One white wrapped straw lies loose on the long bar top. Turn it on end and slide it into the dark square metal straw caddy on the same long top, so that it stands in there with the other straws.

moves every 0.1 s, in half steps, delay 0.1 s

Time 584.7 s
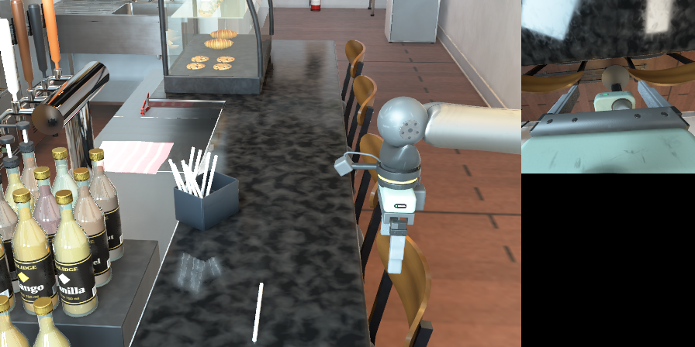C525 R552648481500600500509500600110e639611490

hold
B500497500
B500489500
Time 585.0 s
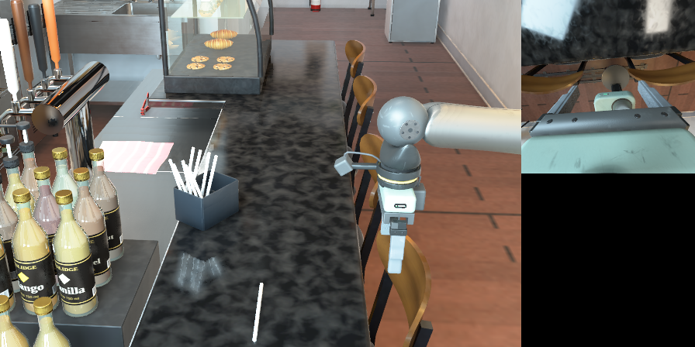C525 R552648482500600500509500600110e639611491

B500477500
B500466500
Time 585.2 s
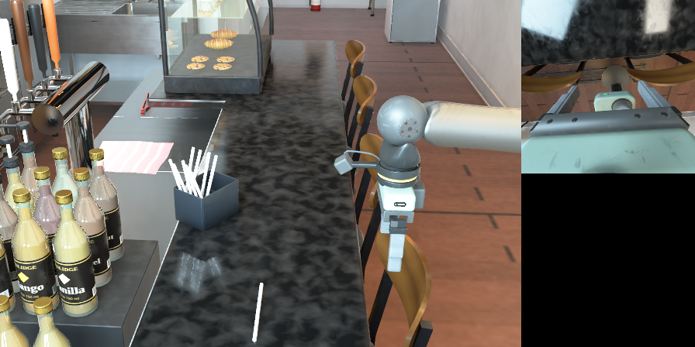C525 R552648486500600500509500600110e640611495

B500456501
B500448501
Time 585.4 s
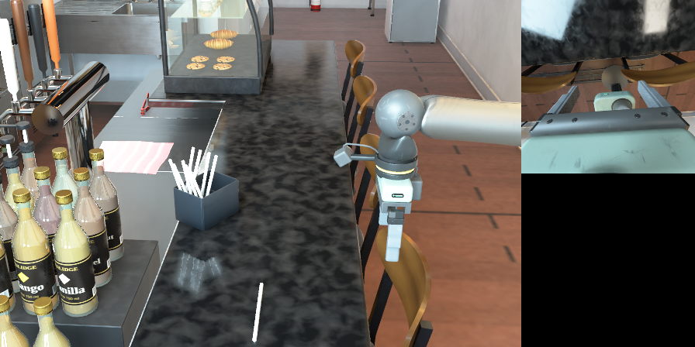C525 R553648495500600500509500600110e641611504

B500442501
B500438500
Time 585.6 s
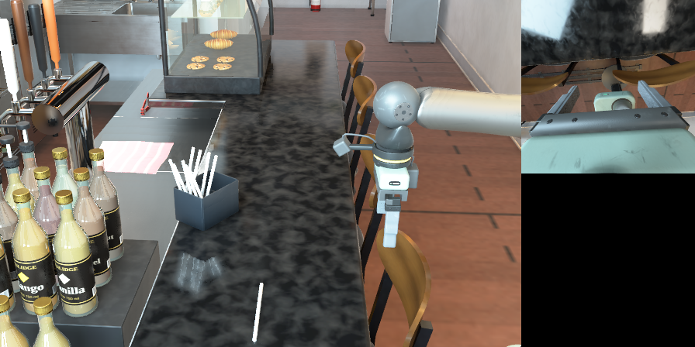C525 R554648508500600500509500600110e642611517

B500436500
B500435501
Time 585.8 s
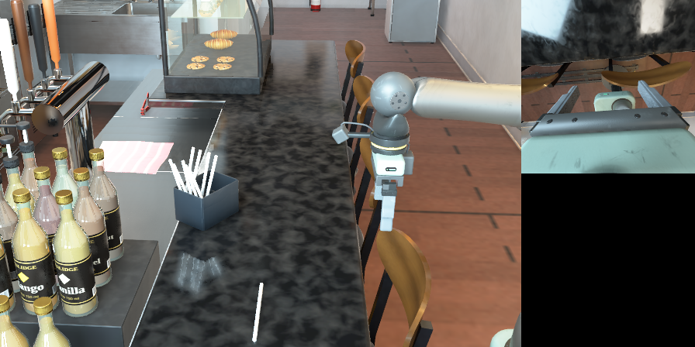C525 R556648522500600500509500600110e643611531

B500437501
B499441501
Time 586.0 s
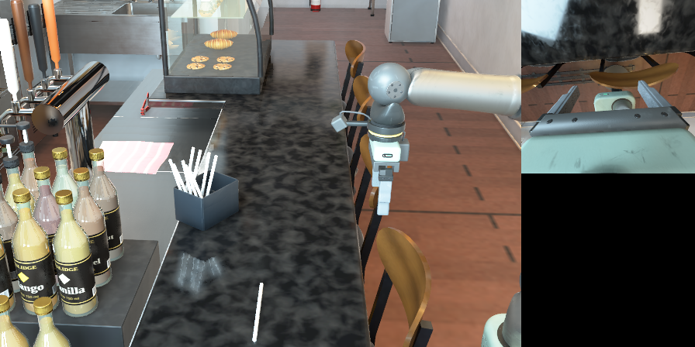C525 R557648536500600500509500600110e644611545

B499447500
B500454500
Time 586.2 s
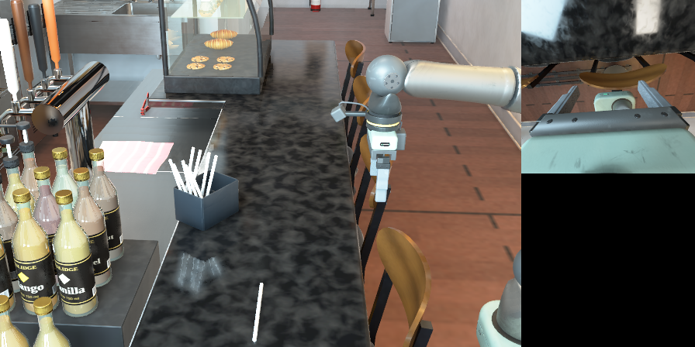C525 R558648548500600500509500600110e646611557

B500462500
B500472501
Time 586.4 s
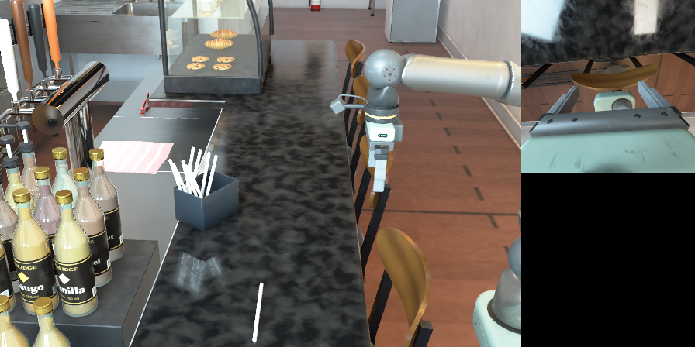C525 R559648557500600500509500600110e646611566

B500484501
hold
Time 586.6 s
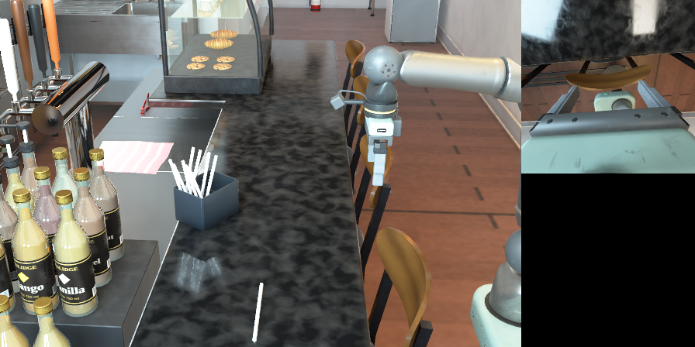C525 R559648561500600500508500600110e647611570

hold
hold
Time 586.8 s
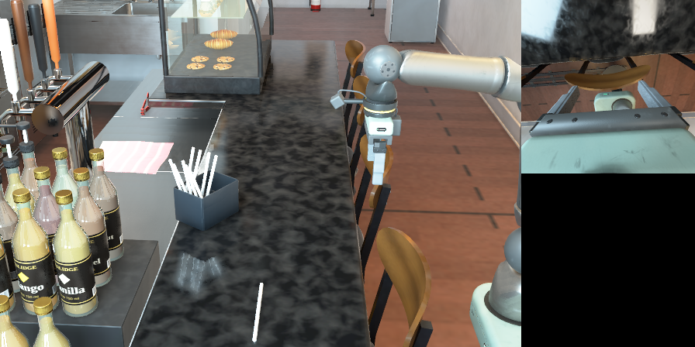C525 R559648561500600500508500600110e647611570

hold
hold
hold
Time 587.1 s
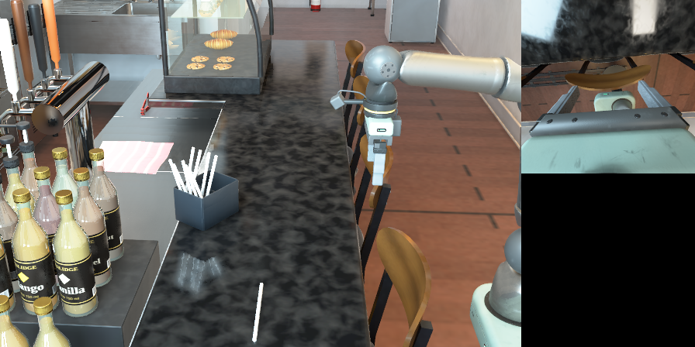C525 R559648561500600500508500600110e647611570

R500498500
R500488500e500488500
R500474500e500472500
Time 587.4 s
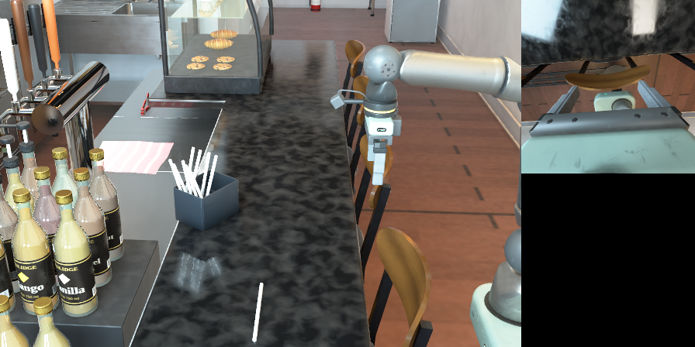C525 R559647561500600500508500600110e647610570

R500460500e500462500
R500450500e497460500
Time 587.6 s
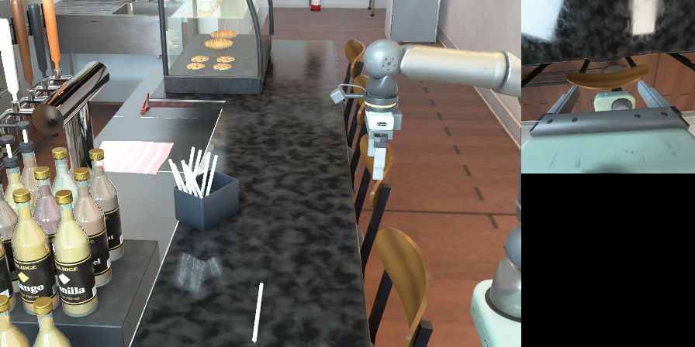C525 R559642561500600500508500600110e647606570

R500450500e497460500
R500458500e500460500
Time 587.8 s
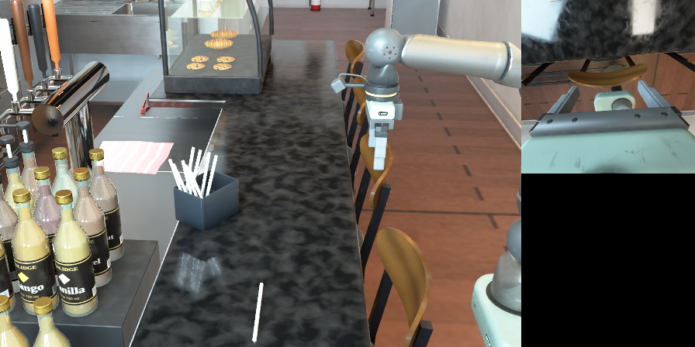C525 R559636561500600500508500600110e646601570

R500462500e500460500
R500470500e503460500
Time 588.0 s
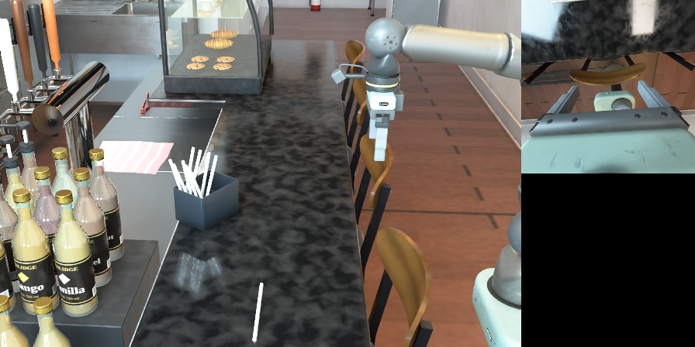C525 R559632561500600500508500600110e646597570

Re504472501
R500498500
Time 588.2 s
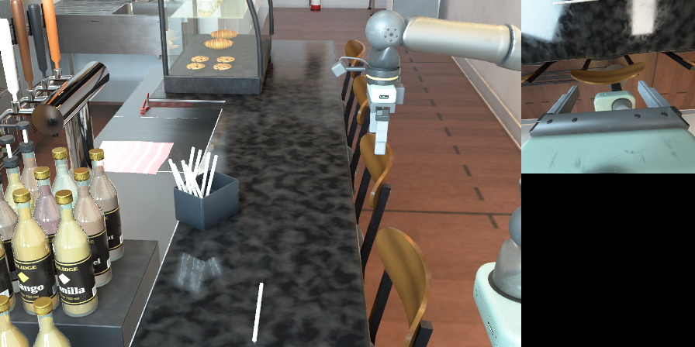C525 R559630561500600500508500600110e647593570

hold
hold
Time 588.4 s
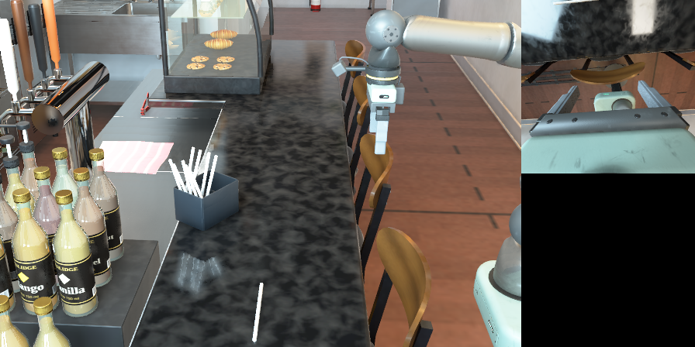C525 R559630561500600500508500600110e647593570

hold
R487516499500490503500
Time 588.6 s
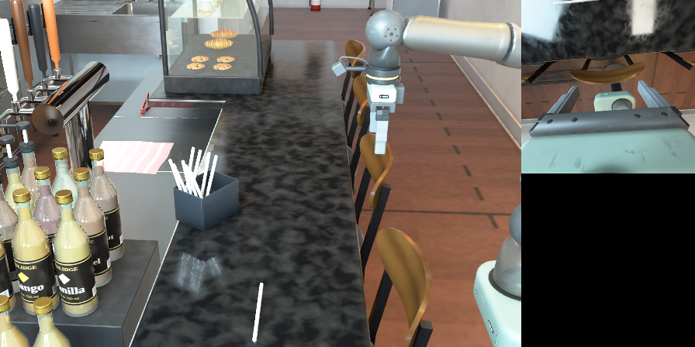C525 R559630561500600500508500600110e647593570

R473534498500480506494
R460548497499474507500
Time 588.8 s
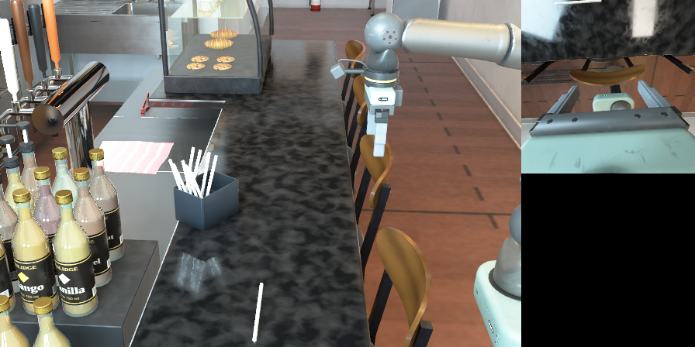C525 R556634561498600500501500600106e646593570

R453554496501470508490
R450556496499466510500
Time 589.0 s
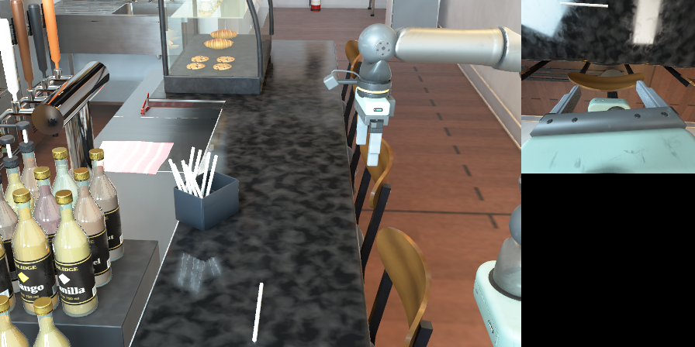C525 R551640560495600500489500599096e643594570

R451560495499466510489
R453560496496466510500
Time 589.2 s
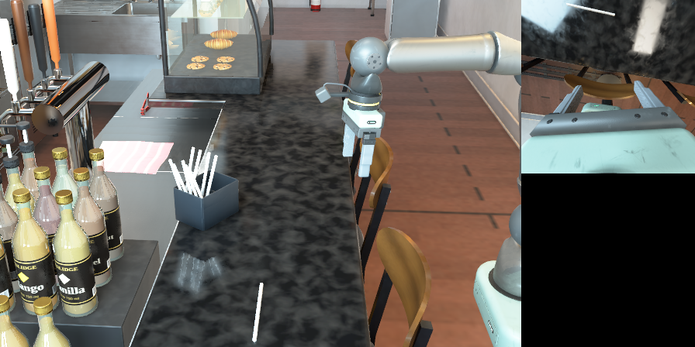C525 R546647560492600498476500597085e640594570

R451560495496466510488
R450558496496466510500
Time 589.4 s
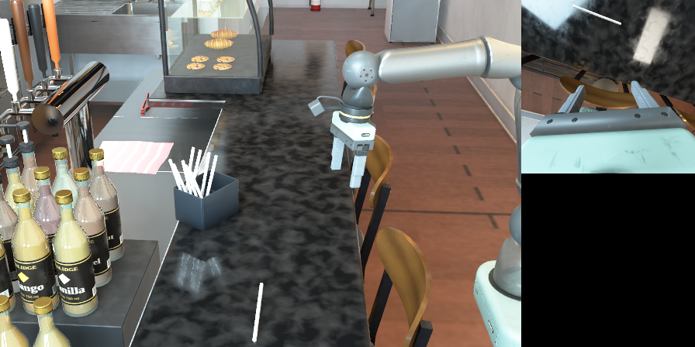C525 R540654559488599495464500593073e637595571

R453558496496466510487
R453560496495466509500
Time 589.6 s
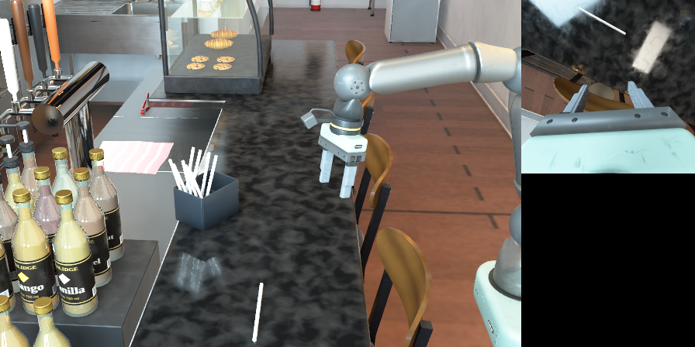C525 R535660558486599492452500587060e633596571

R453560496495466509488
R452560498495466509500
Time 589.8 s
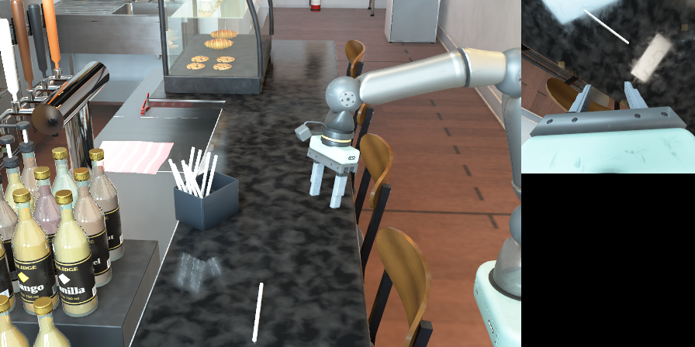C525 R530667558484598488440500580048e628597572

R453560499493466508489e452516503
R453560496493466508500
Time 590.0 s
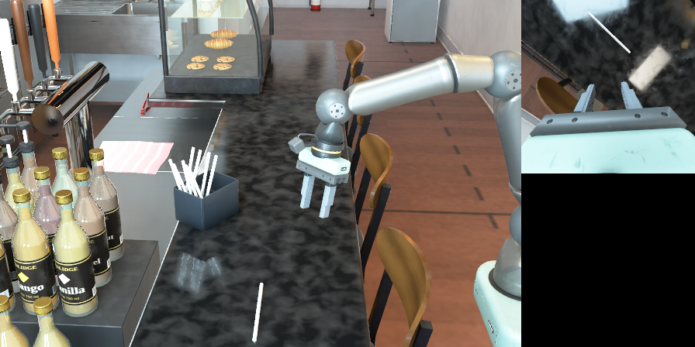C525 R525674558483597484430500572037e623599572

R453560496493466508492
R453558499492466506500
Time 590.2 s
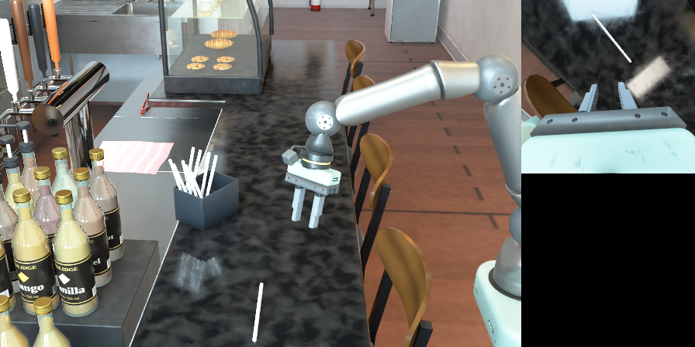C525 R519680557483596479421500562029e617602573

R454560497492466506495
R454560497492466506500
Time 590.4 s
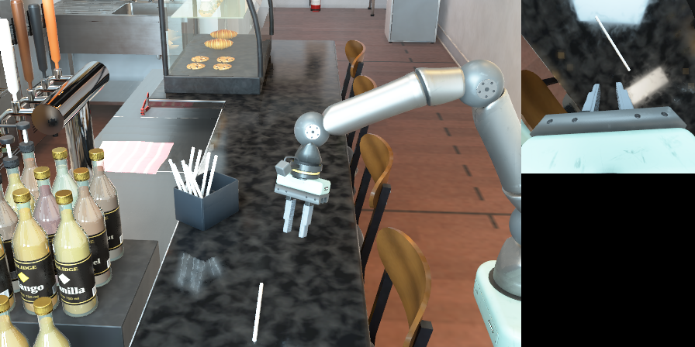C525 R514687557485595474414500551024e610605575

R456560499490466505500
R456562499490466505500
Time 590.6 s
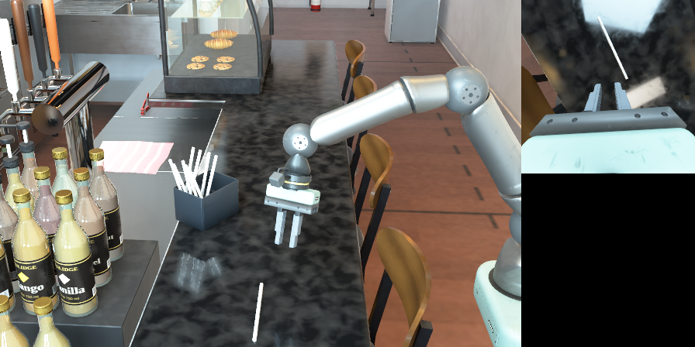C525 R509694556487594469408500539024e603610578

R457562497492468503500
R463558497492470503500
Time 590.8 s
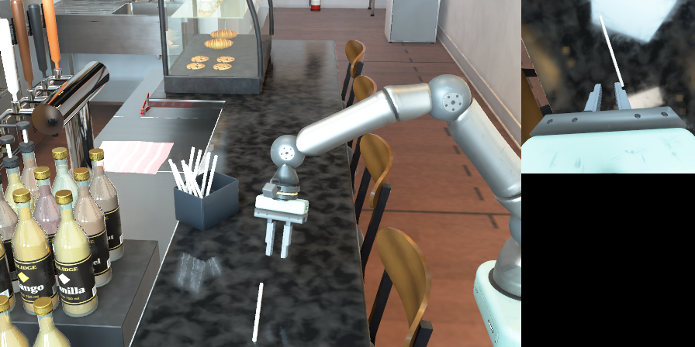C525 R504701556490593464404500527024e595616581

R467554498492472503500
R476542500493478502500
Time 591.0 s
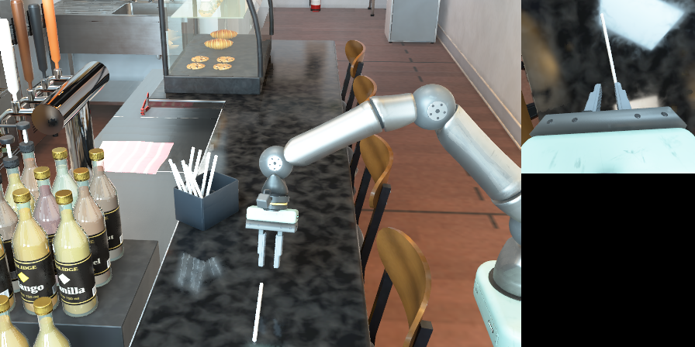C525 R500708556494591459401500514024e590622584

R484530500494484500500
R494516500
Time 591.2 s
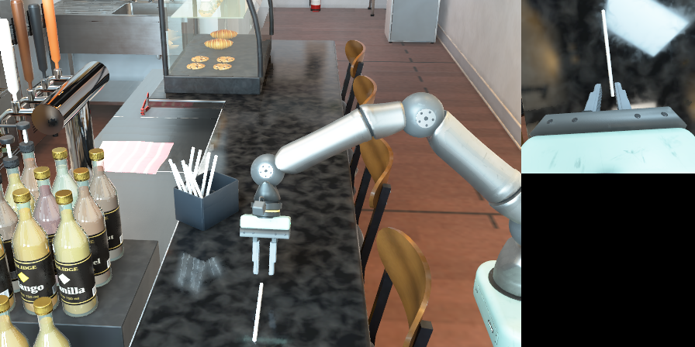C525 R499710556496591458400500510024e586626585

R499504502
R500498500
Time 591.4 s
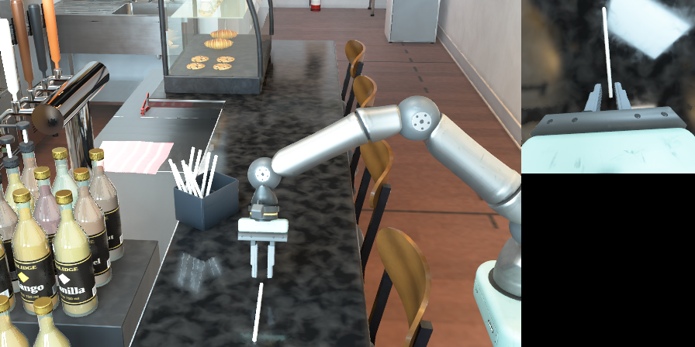C525 R499711556496590458400500509024e586627585

hold
R500504500500500500493
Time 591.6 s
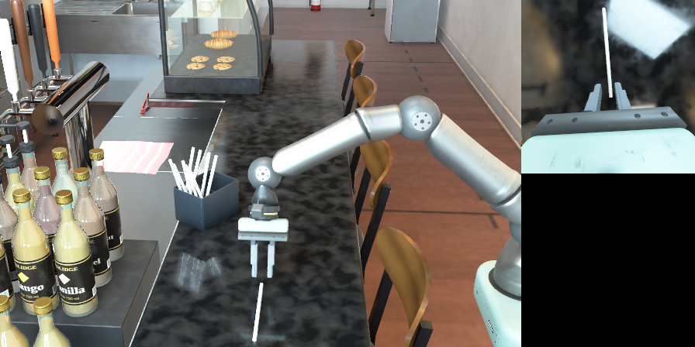C525 R499711556496590458400500509024e586627585

R497522500
R494540500
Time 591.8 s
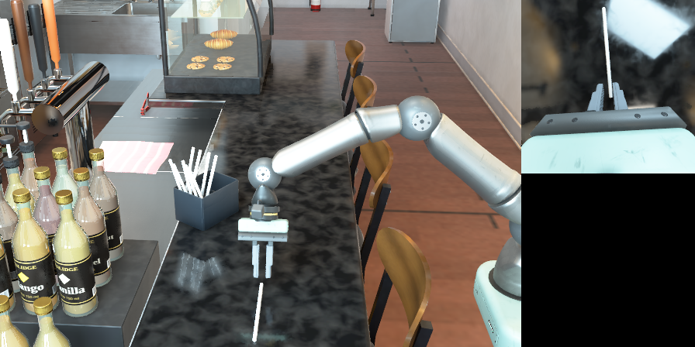C525 R499713556496590458400500509017e585627586

R496542502
R500532500
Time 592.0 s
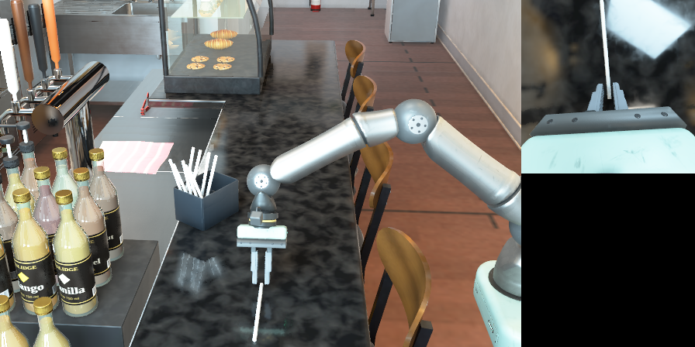C525 R498718556496590458400500509017e583630586

R500516500
hold
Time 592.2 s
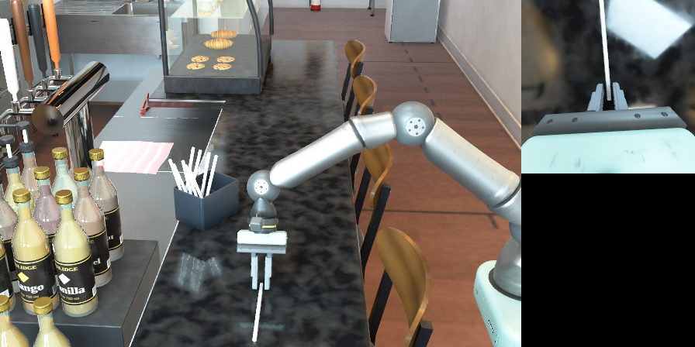C525 R498720556496590458400500509017e583630586

hold
R500500500500500500492
R500500500
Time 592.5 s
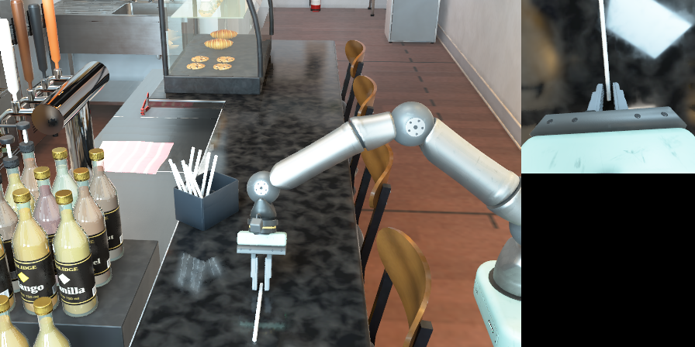C525 R498720556496590458400500509017e583630586

hold
hold
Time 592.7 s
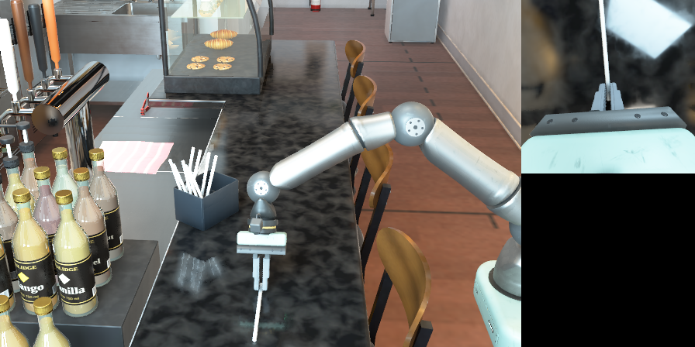C525 R498720556496590458400500509008e583630586

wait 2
R500478500
R500460500
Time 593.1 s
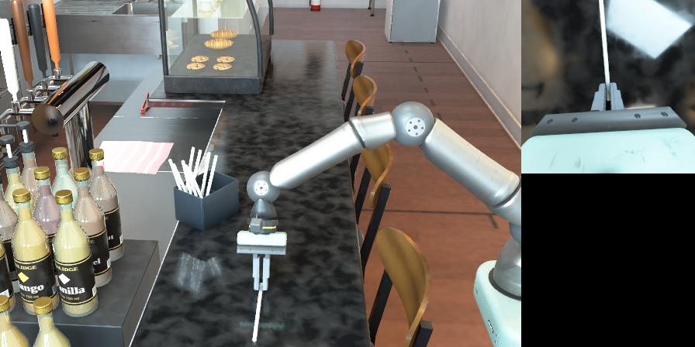C525 R498719556496590458400500509008e583630586

R500470500
hold
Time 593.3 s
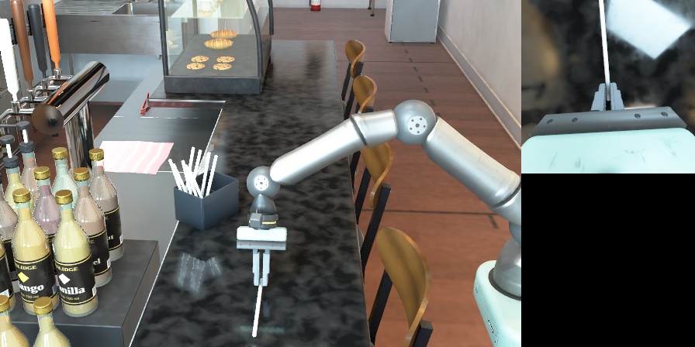C525 R498714556496590458400500509008e584628586

R500500500
hold
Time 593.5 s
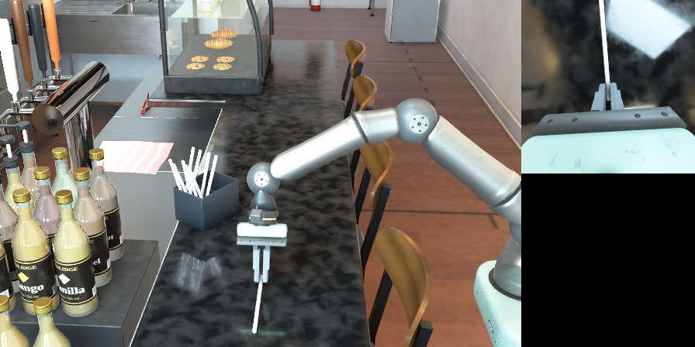C525 R498714556496590458400500509008e584628586

hold
hold
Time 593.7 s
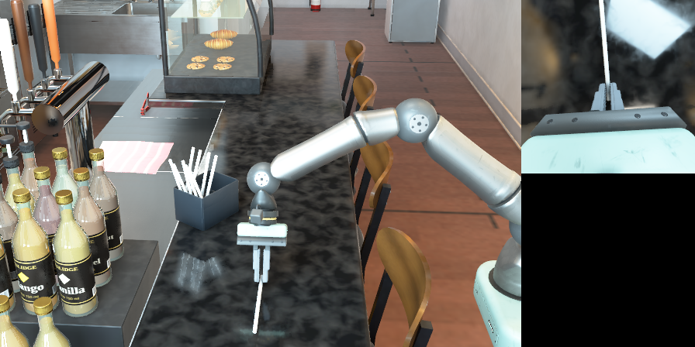C525 R498714556496590458400500509008e584628586

R499482504511496499500
R498460509520490499500
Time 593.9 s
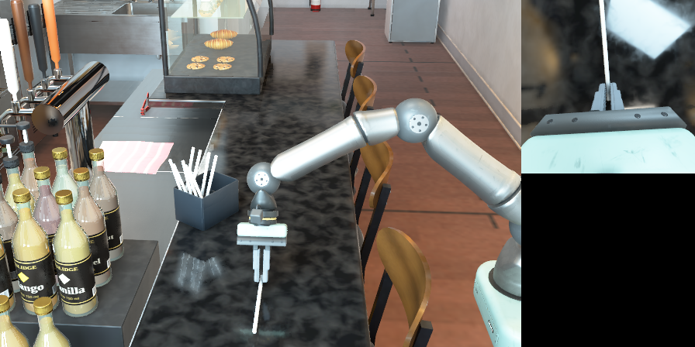C525 R498713556497592460400500508008e585628585

R497444516527486500500
R494438532531484501500
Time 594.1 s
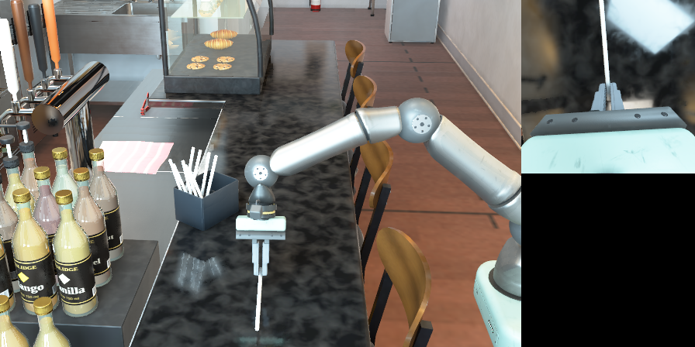C525 R498707558499595470400500503008e585626581

R491434540533484502500
R489436546534484501500
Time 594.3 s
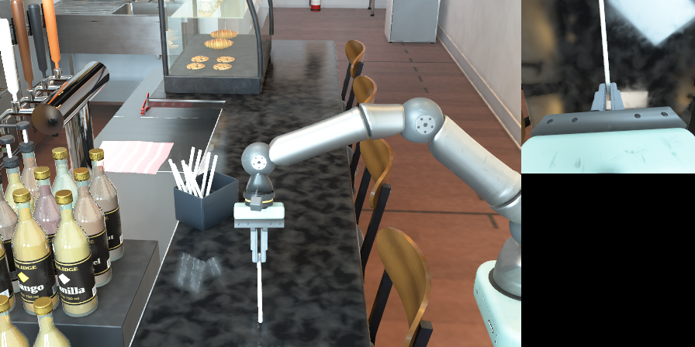C525 R497699562499598481400499496008e586625578

R485436553533484502500
R484440558533484505500
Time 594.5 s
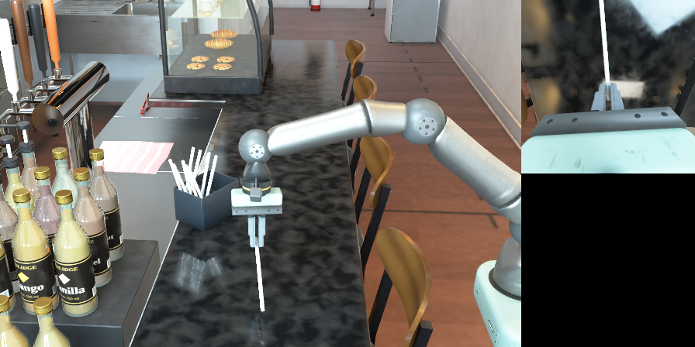C525 R495692568499600494401499490008e585626576

R486442559534484506500
R486442559534484506500
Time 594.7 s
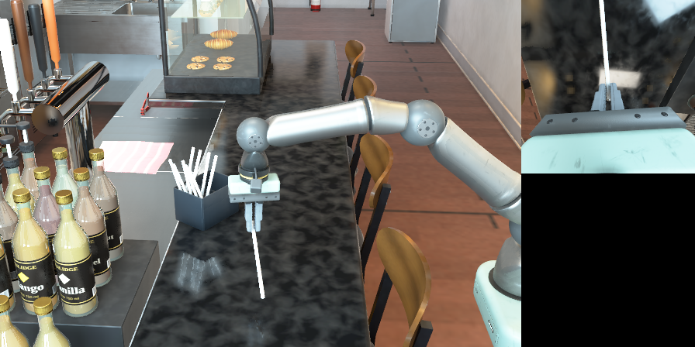C525 R493684576496599510402498482008e586625574

R483444559533484508500
R483444562533484510500
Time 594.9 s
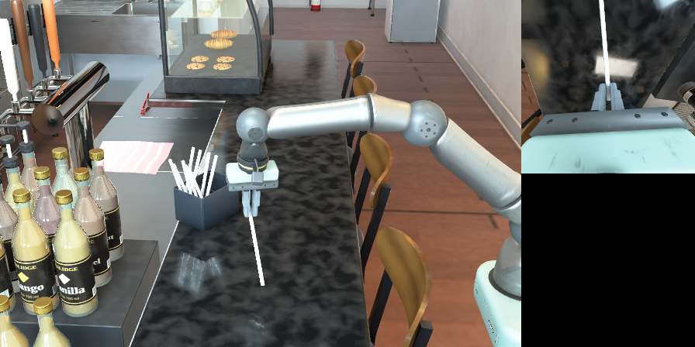C525 R491679581493598519403497477008e586625573

R483444562533484510500
R483446562532484512500
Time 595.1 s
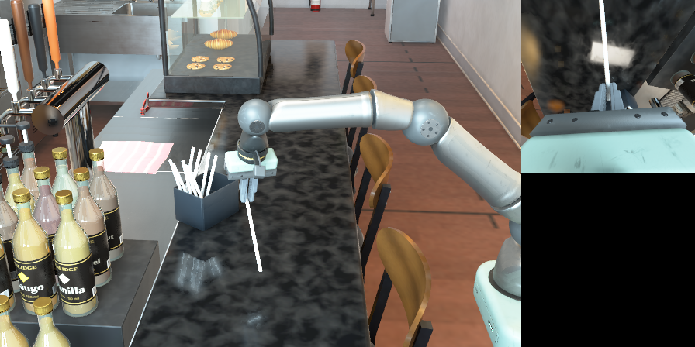C525 R489673588487594530404496471008e587624572

R481448561532486512500
R483444562531486514500
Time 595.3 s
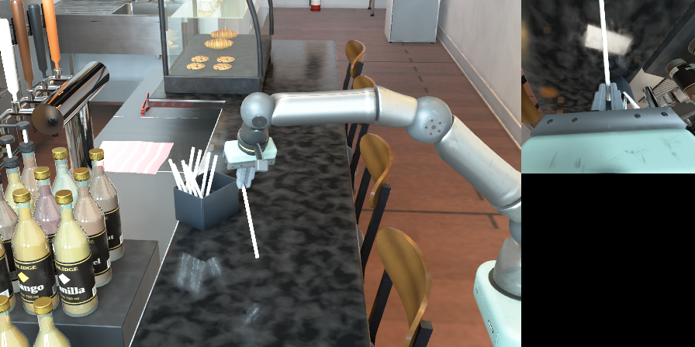C525 R487667595481589540406496465008e589622572

R483446562532484515500
R482446564531484516500
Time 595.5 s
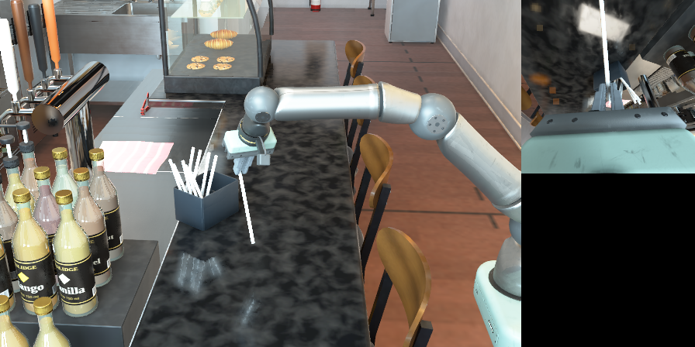C525 R485661602473583549409495459008e591619572

R480448562531486516500
R477450562530486518500
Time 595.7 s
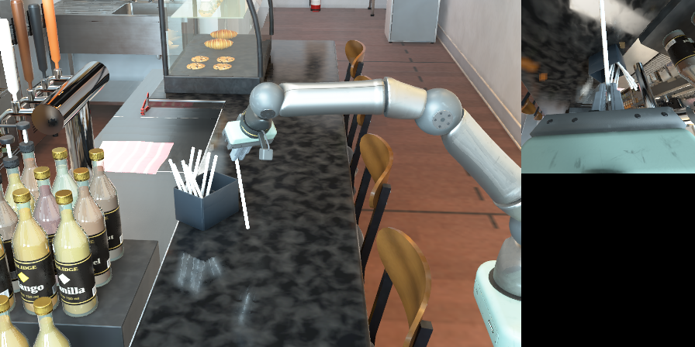C525 R482654611463572558413494452008e594617572

R476454561530484518500
R476458561528486519500
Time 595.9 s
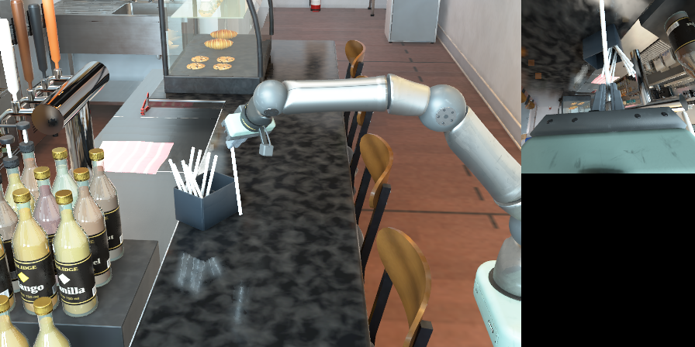C525 R480650616457565562415494447008e596615573

R473468556527486521500
R471478546524488518500
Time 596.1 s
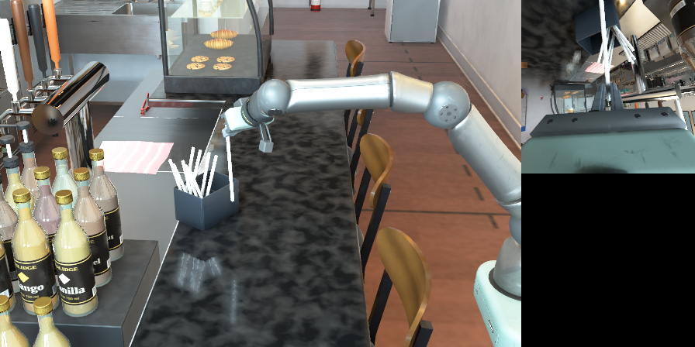C525 R477646622449555566419493442008e597614573

R478486531519490514500
R483496520513492509500
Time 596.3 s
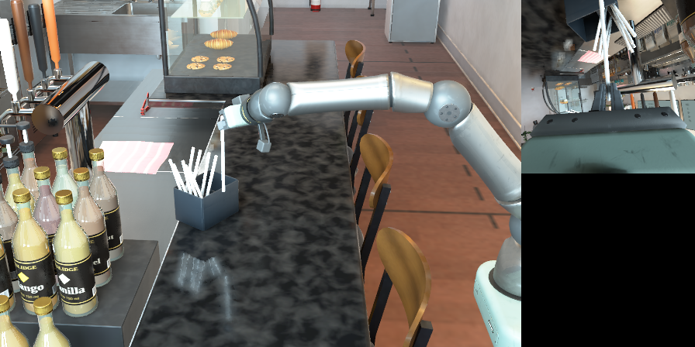C525 R474645626443547567421493439008e597614573

R491498508506496505500
R496500502
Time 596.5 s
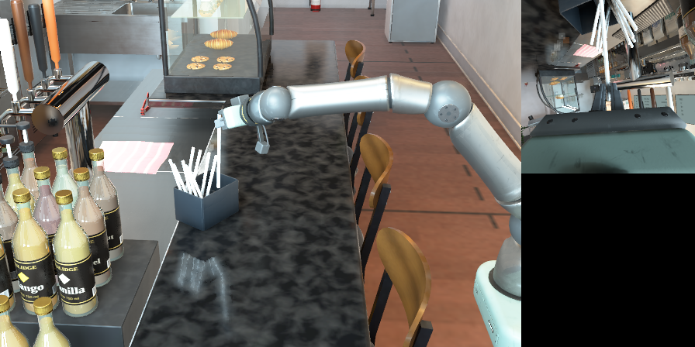C525 R473644627441544568423493437008e597614573

hold
hold
hold
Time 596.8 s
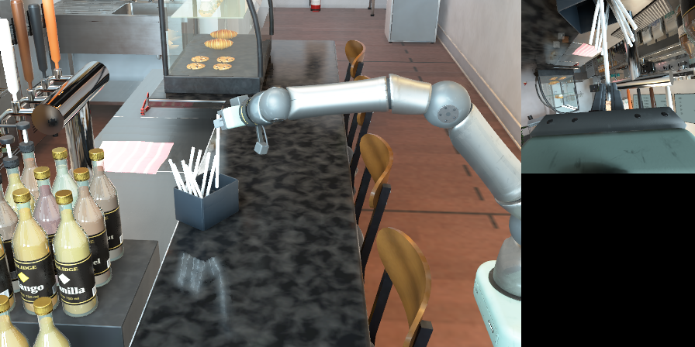C525 R473644627441544568423493437008e597614573

R479500518
R456500536
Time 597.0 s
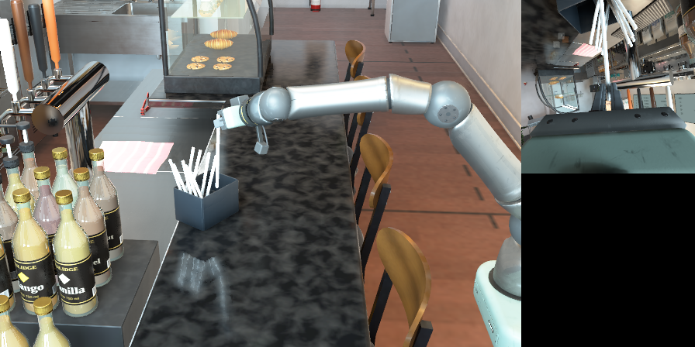C525 R471644628441544568423493437008e595616574

R441508549
R443510551
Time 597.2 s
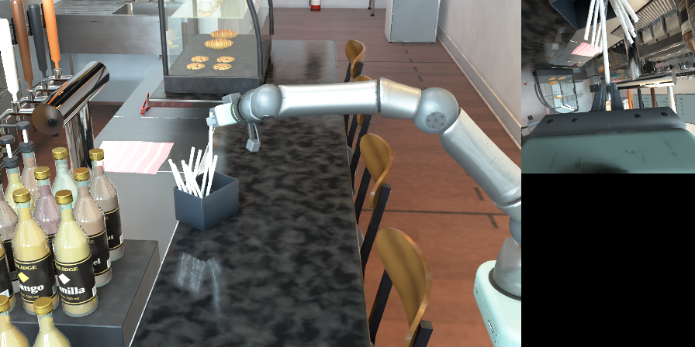C525 R465645633441544568422493437008e588623578

R454522547500500500500
R463536539
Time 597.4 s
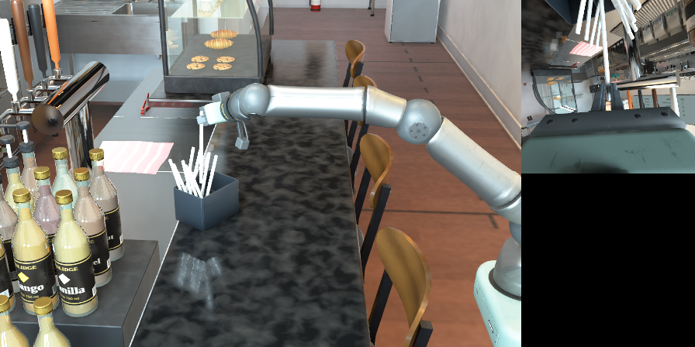C525 R459647639442545568422493437008e582630582

R479546521
R492552512
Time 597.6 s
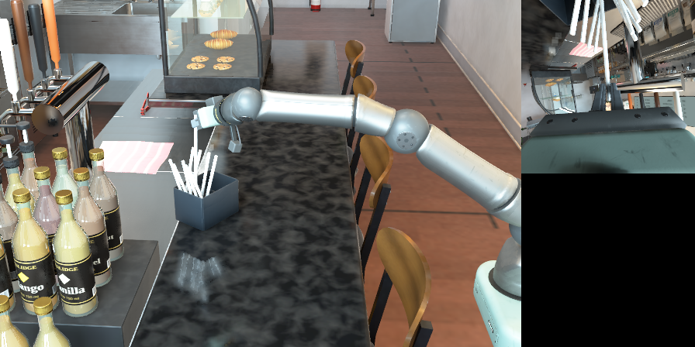C525 R457652642442545568422493437008e579635584

R500554503500500500500
R500556500
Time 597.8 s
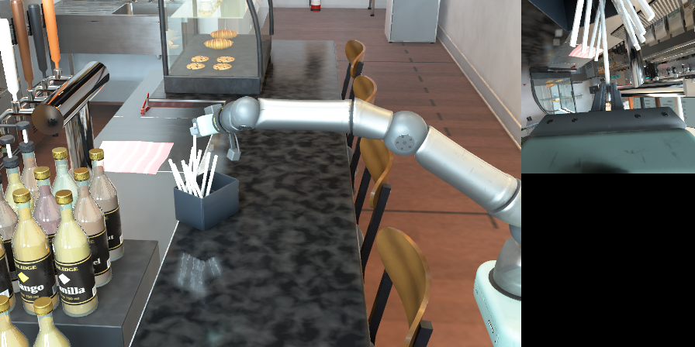C525 R456658642441545568422493437008e579635583

R500554500
R500552500
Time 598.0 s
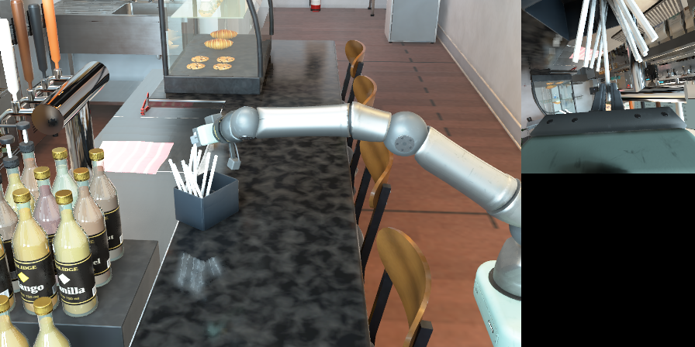C525 R456664642442545568422493437008e579635582

R500548500
R500544500
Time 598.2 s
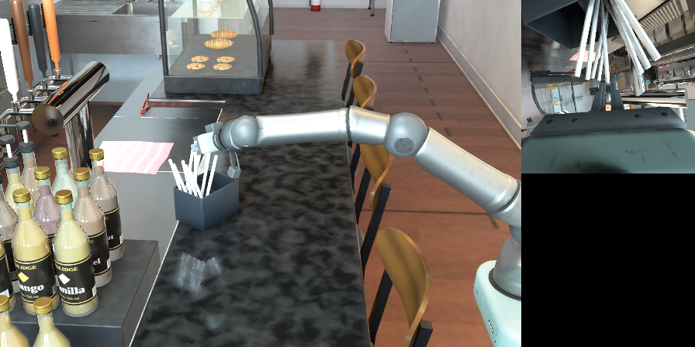C525 R456670642442545568422493437008e578636581

R500536500
R501530498
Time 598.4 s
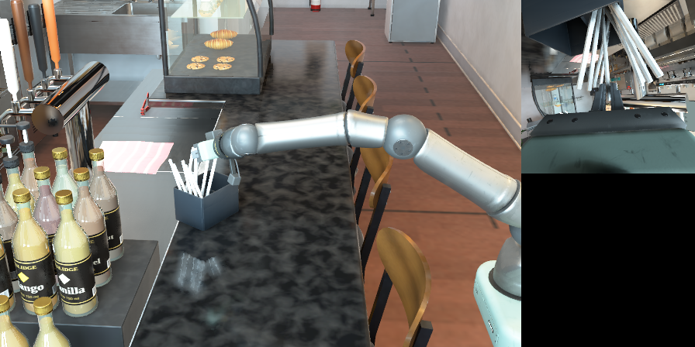C525 R456675642442545568422493437008e578636581

R501516498
hold
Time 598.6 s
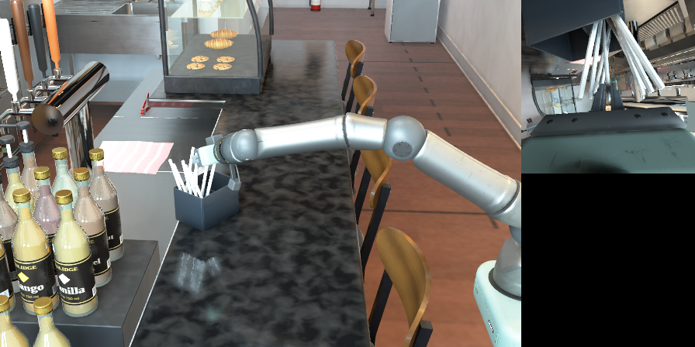C525 R456676642442545568422493437008e578637580

R500500500
hold
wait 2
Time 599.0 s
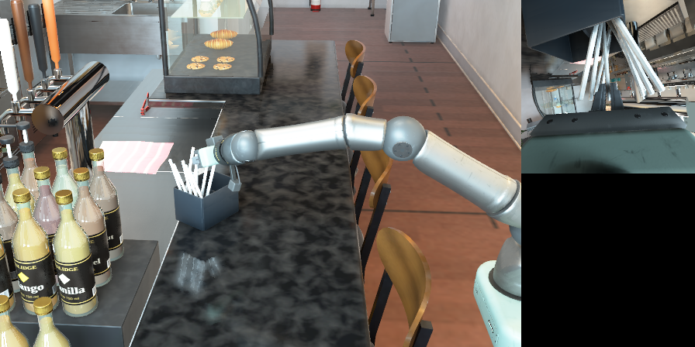C525 R456676642442545568422493437008e578637580

R500500500500500500505
hold
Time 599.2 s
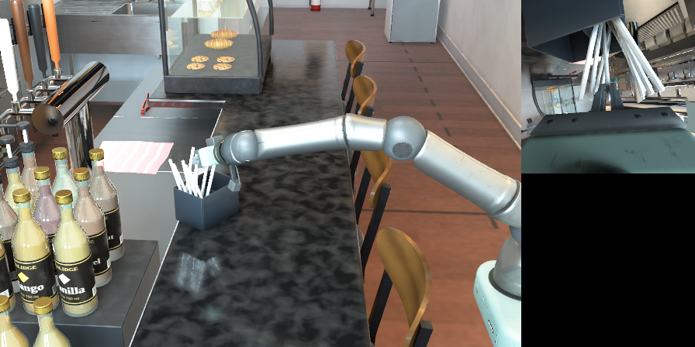C525 R456676642442545568422493437013e578637580

hold
hold
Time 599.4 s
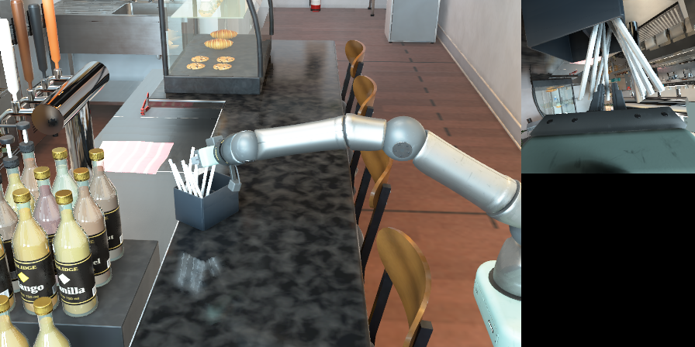C525 R456676642442545568422493437013e578637580

R502488501
R502468504
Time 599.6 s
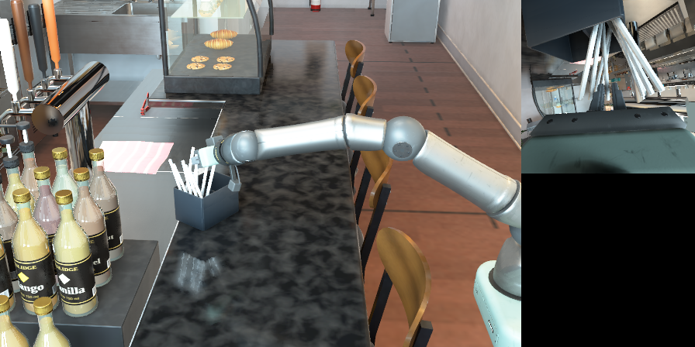C525 R457675642442545568422493437013e578636580

R503452503
R506448500
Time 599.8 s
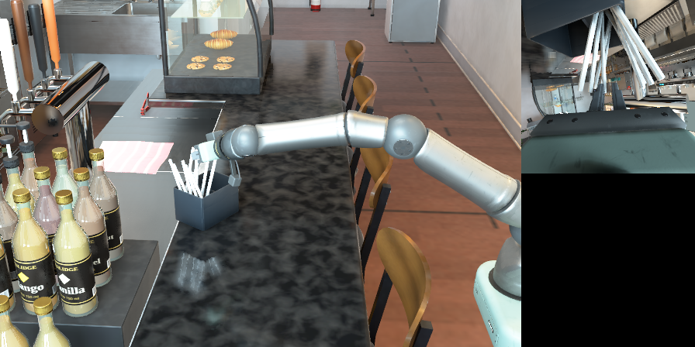C525 R457670642442545568422493437013e579635581

R515448486500500500512
R533448468
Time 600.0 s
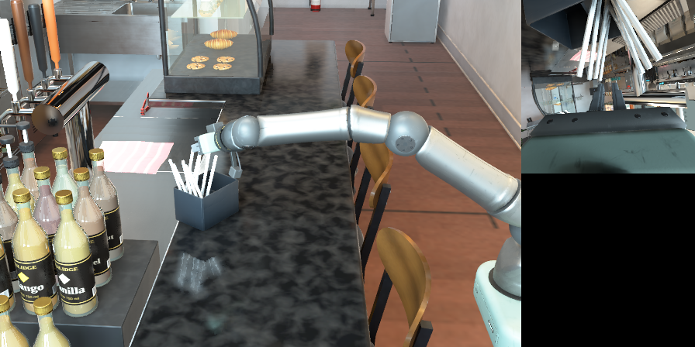C525 R458664641442545568422493437021e581632581

R546456450500500500522
R550466443
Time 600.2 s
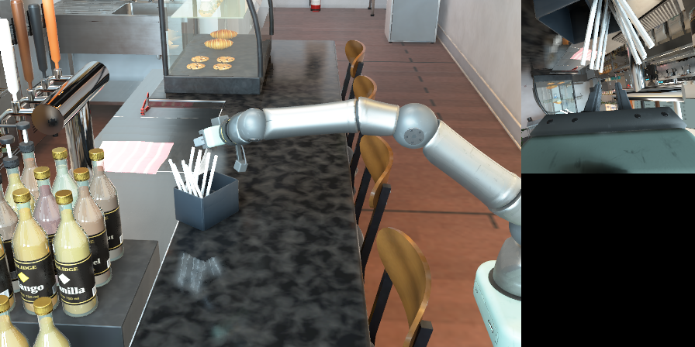C525 R463659636441545568422493437043e586625577

R543480450
R534488461
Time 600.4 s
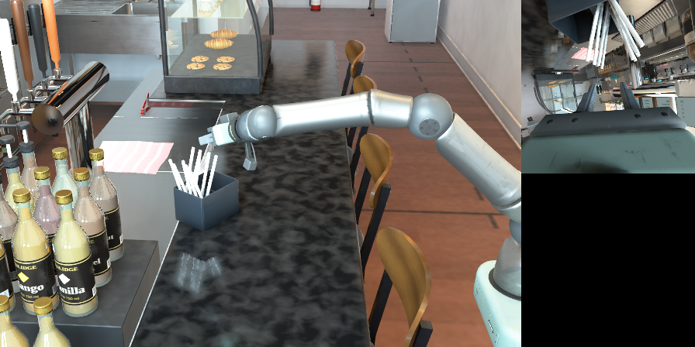C525 R469656630441545568422493437043e591619573

R521494476
R508498491
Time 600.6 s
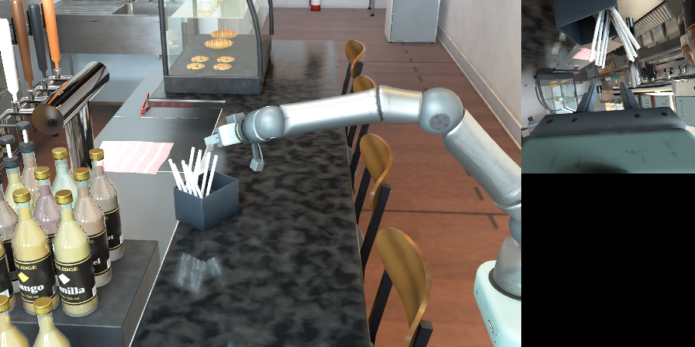C525 R471656627441545568422493437043e594617571

hold
hold
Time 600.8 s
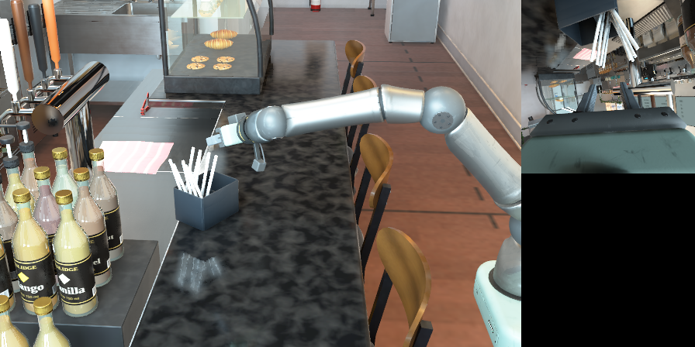C525 R471656627441545568422493437043e594617571

hold
hold
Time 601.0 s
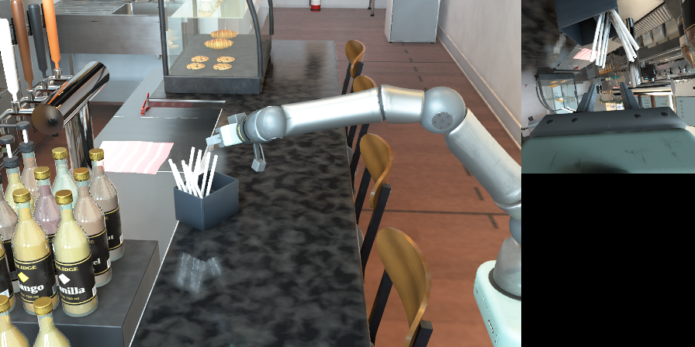C525 R471656627441545568422493437043e594617571

hold
hold
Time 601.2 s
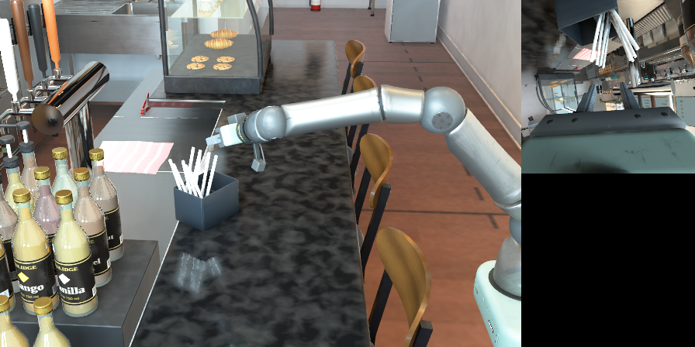C525 R471656627442545568422493437043e594617571

hold
hold
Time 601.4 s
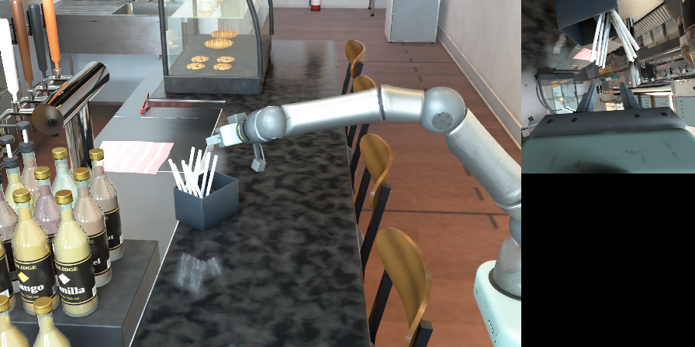C525 R471656627442545568422493437043e594617571

hold
hold
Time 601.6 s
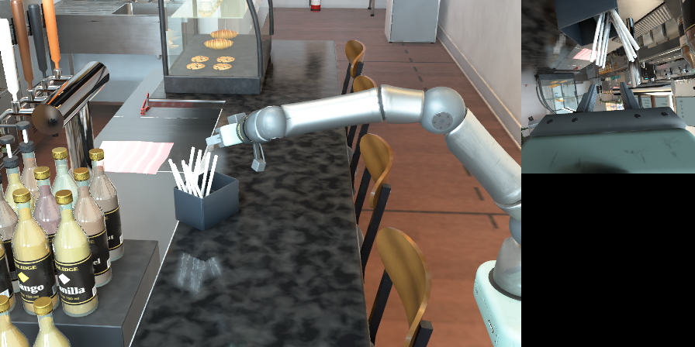C525 R471656627442545568422493437043e594617571

done
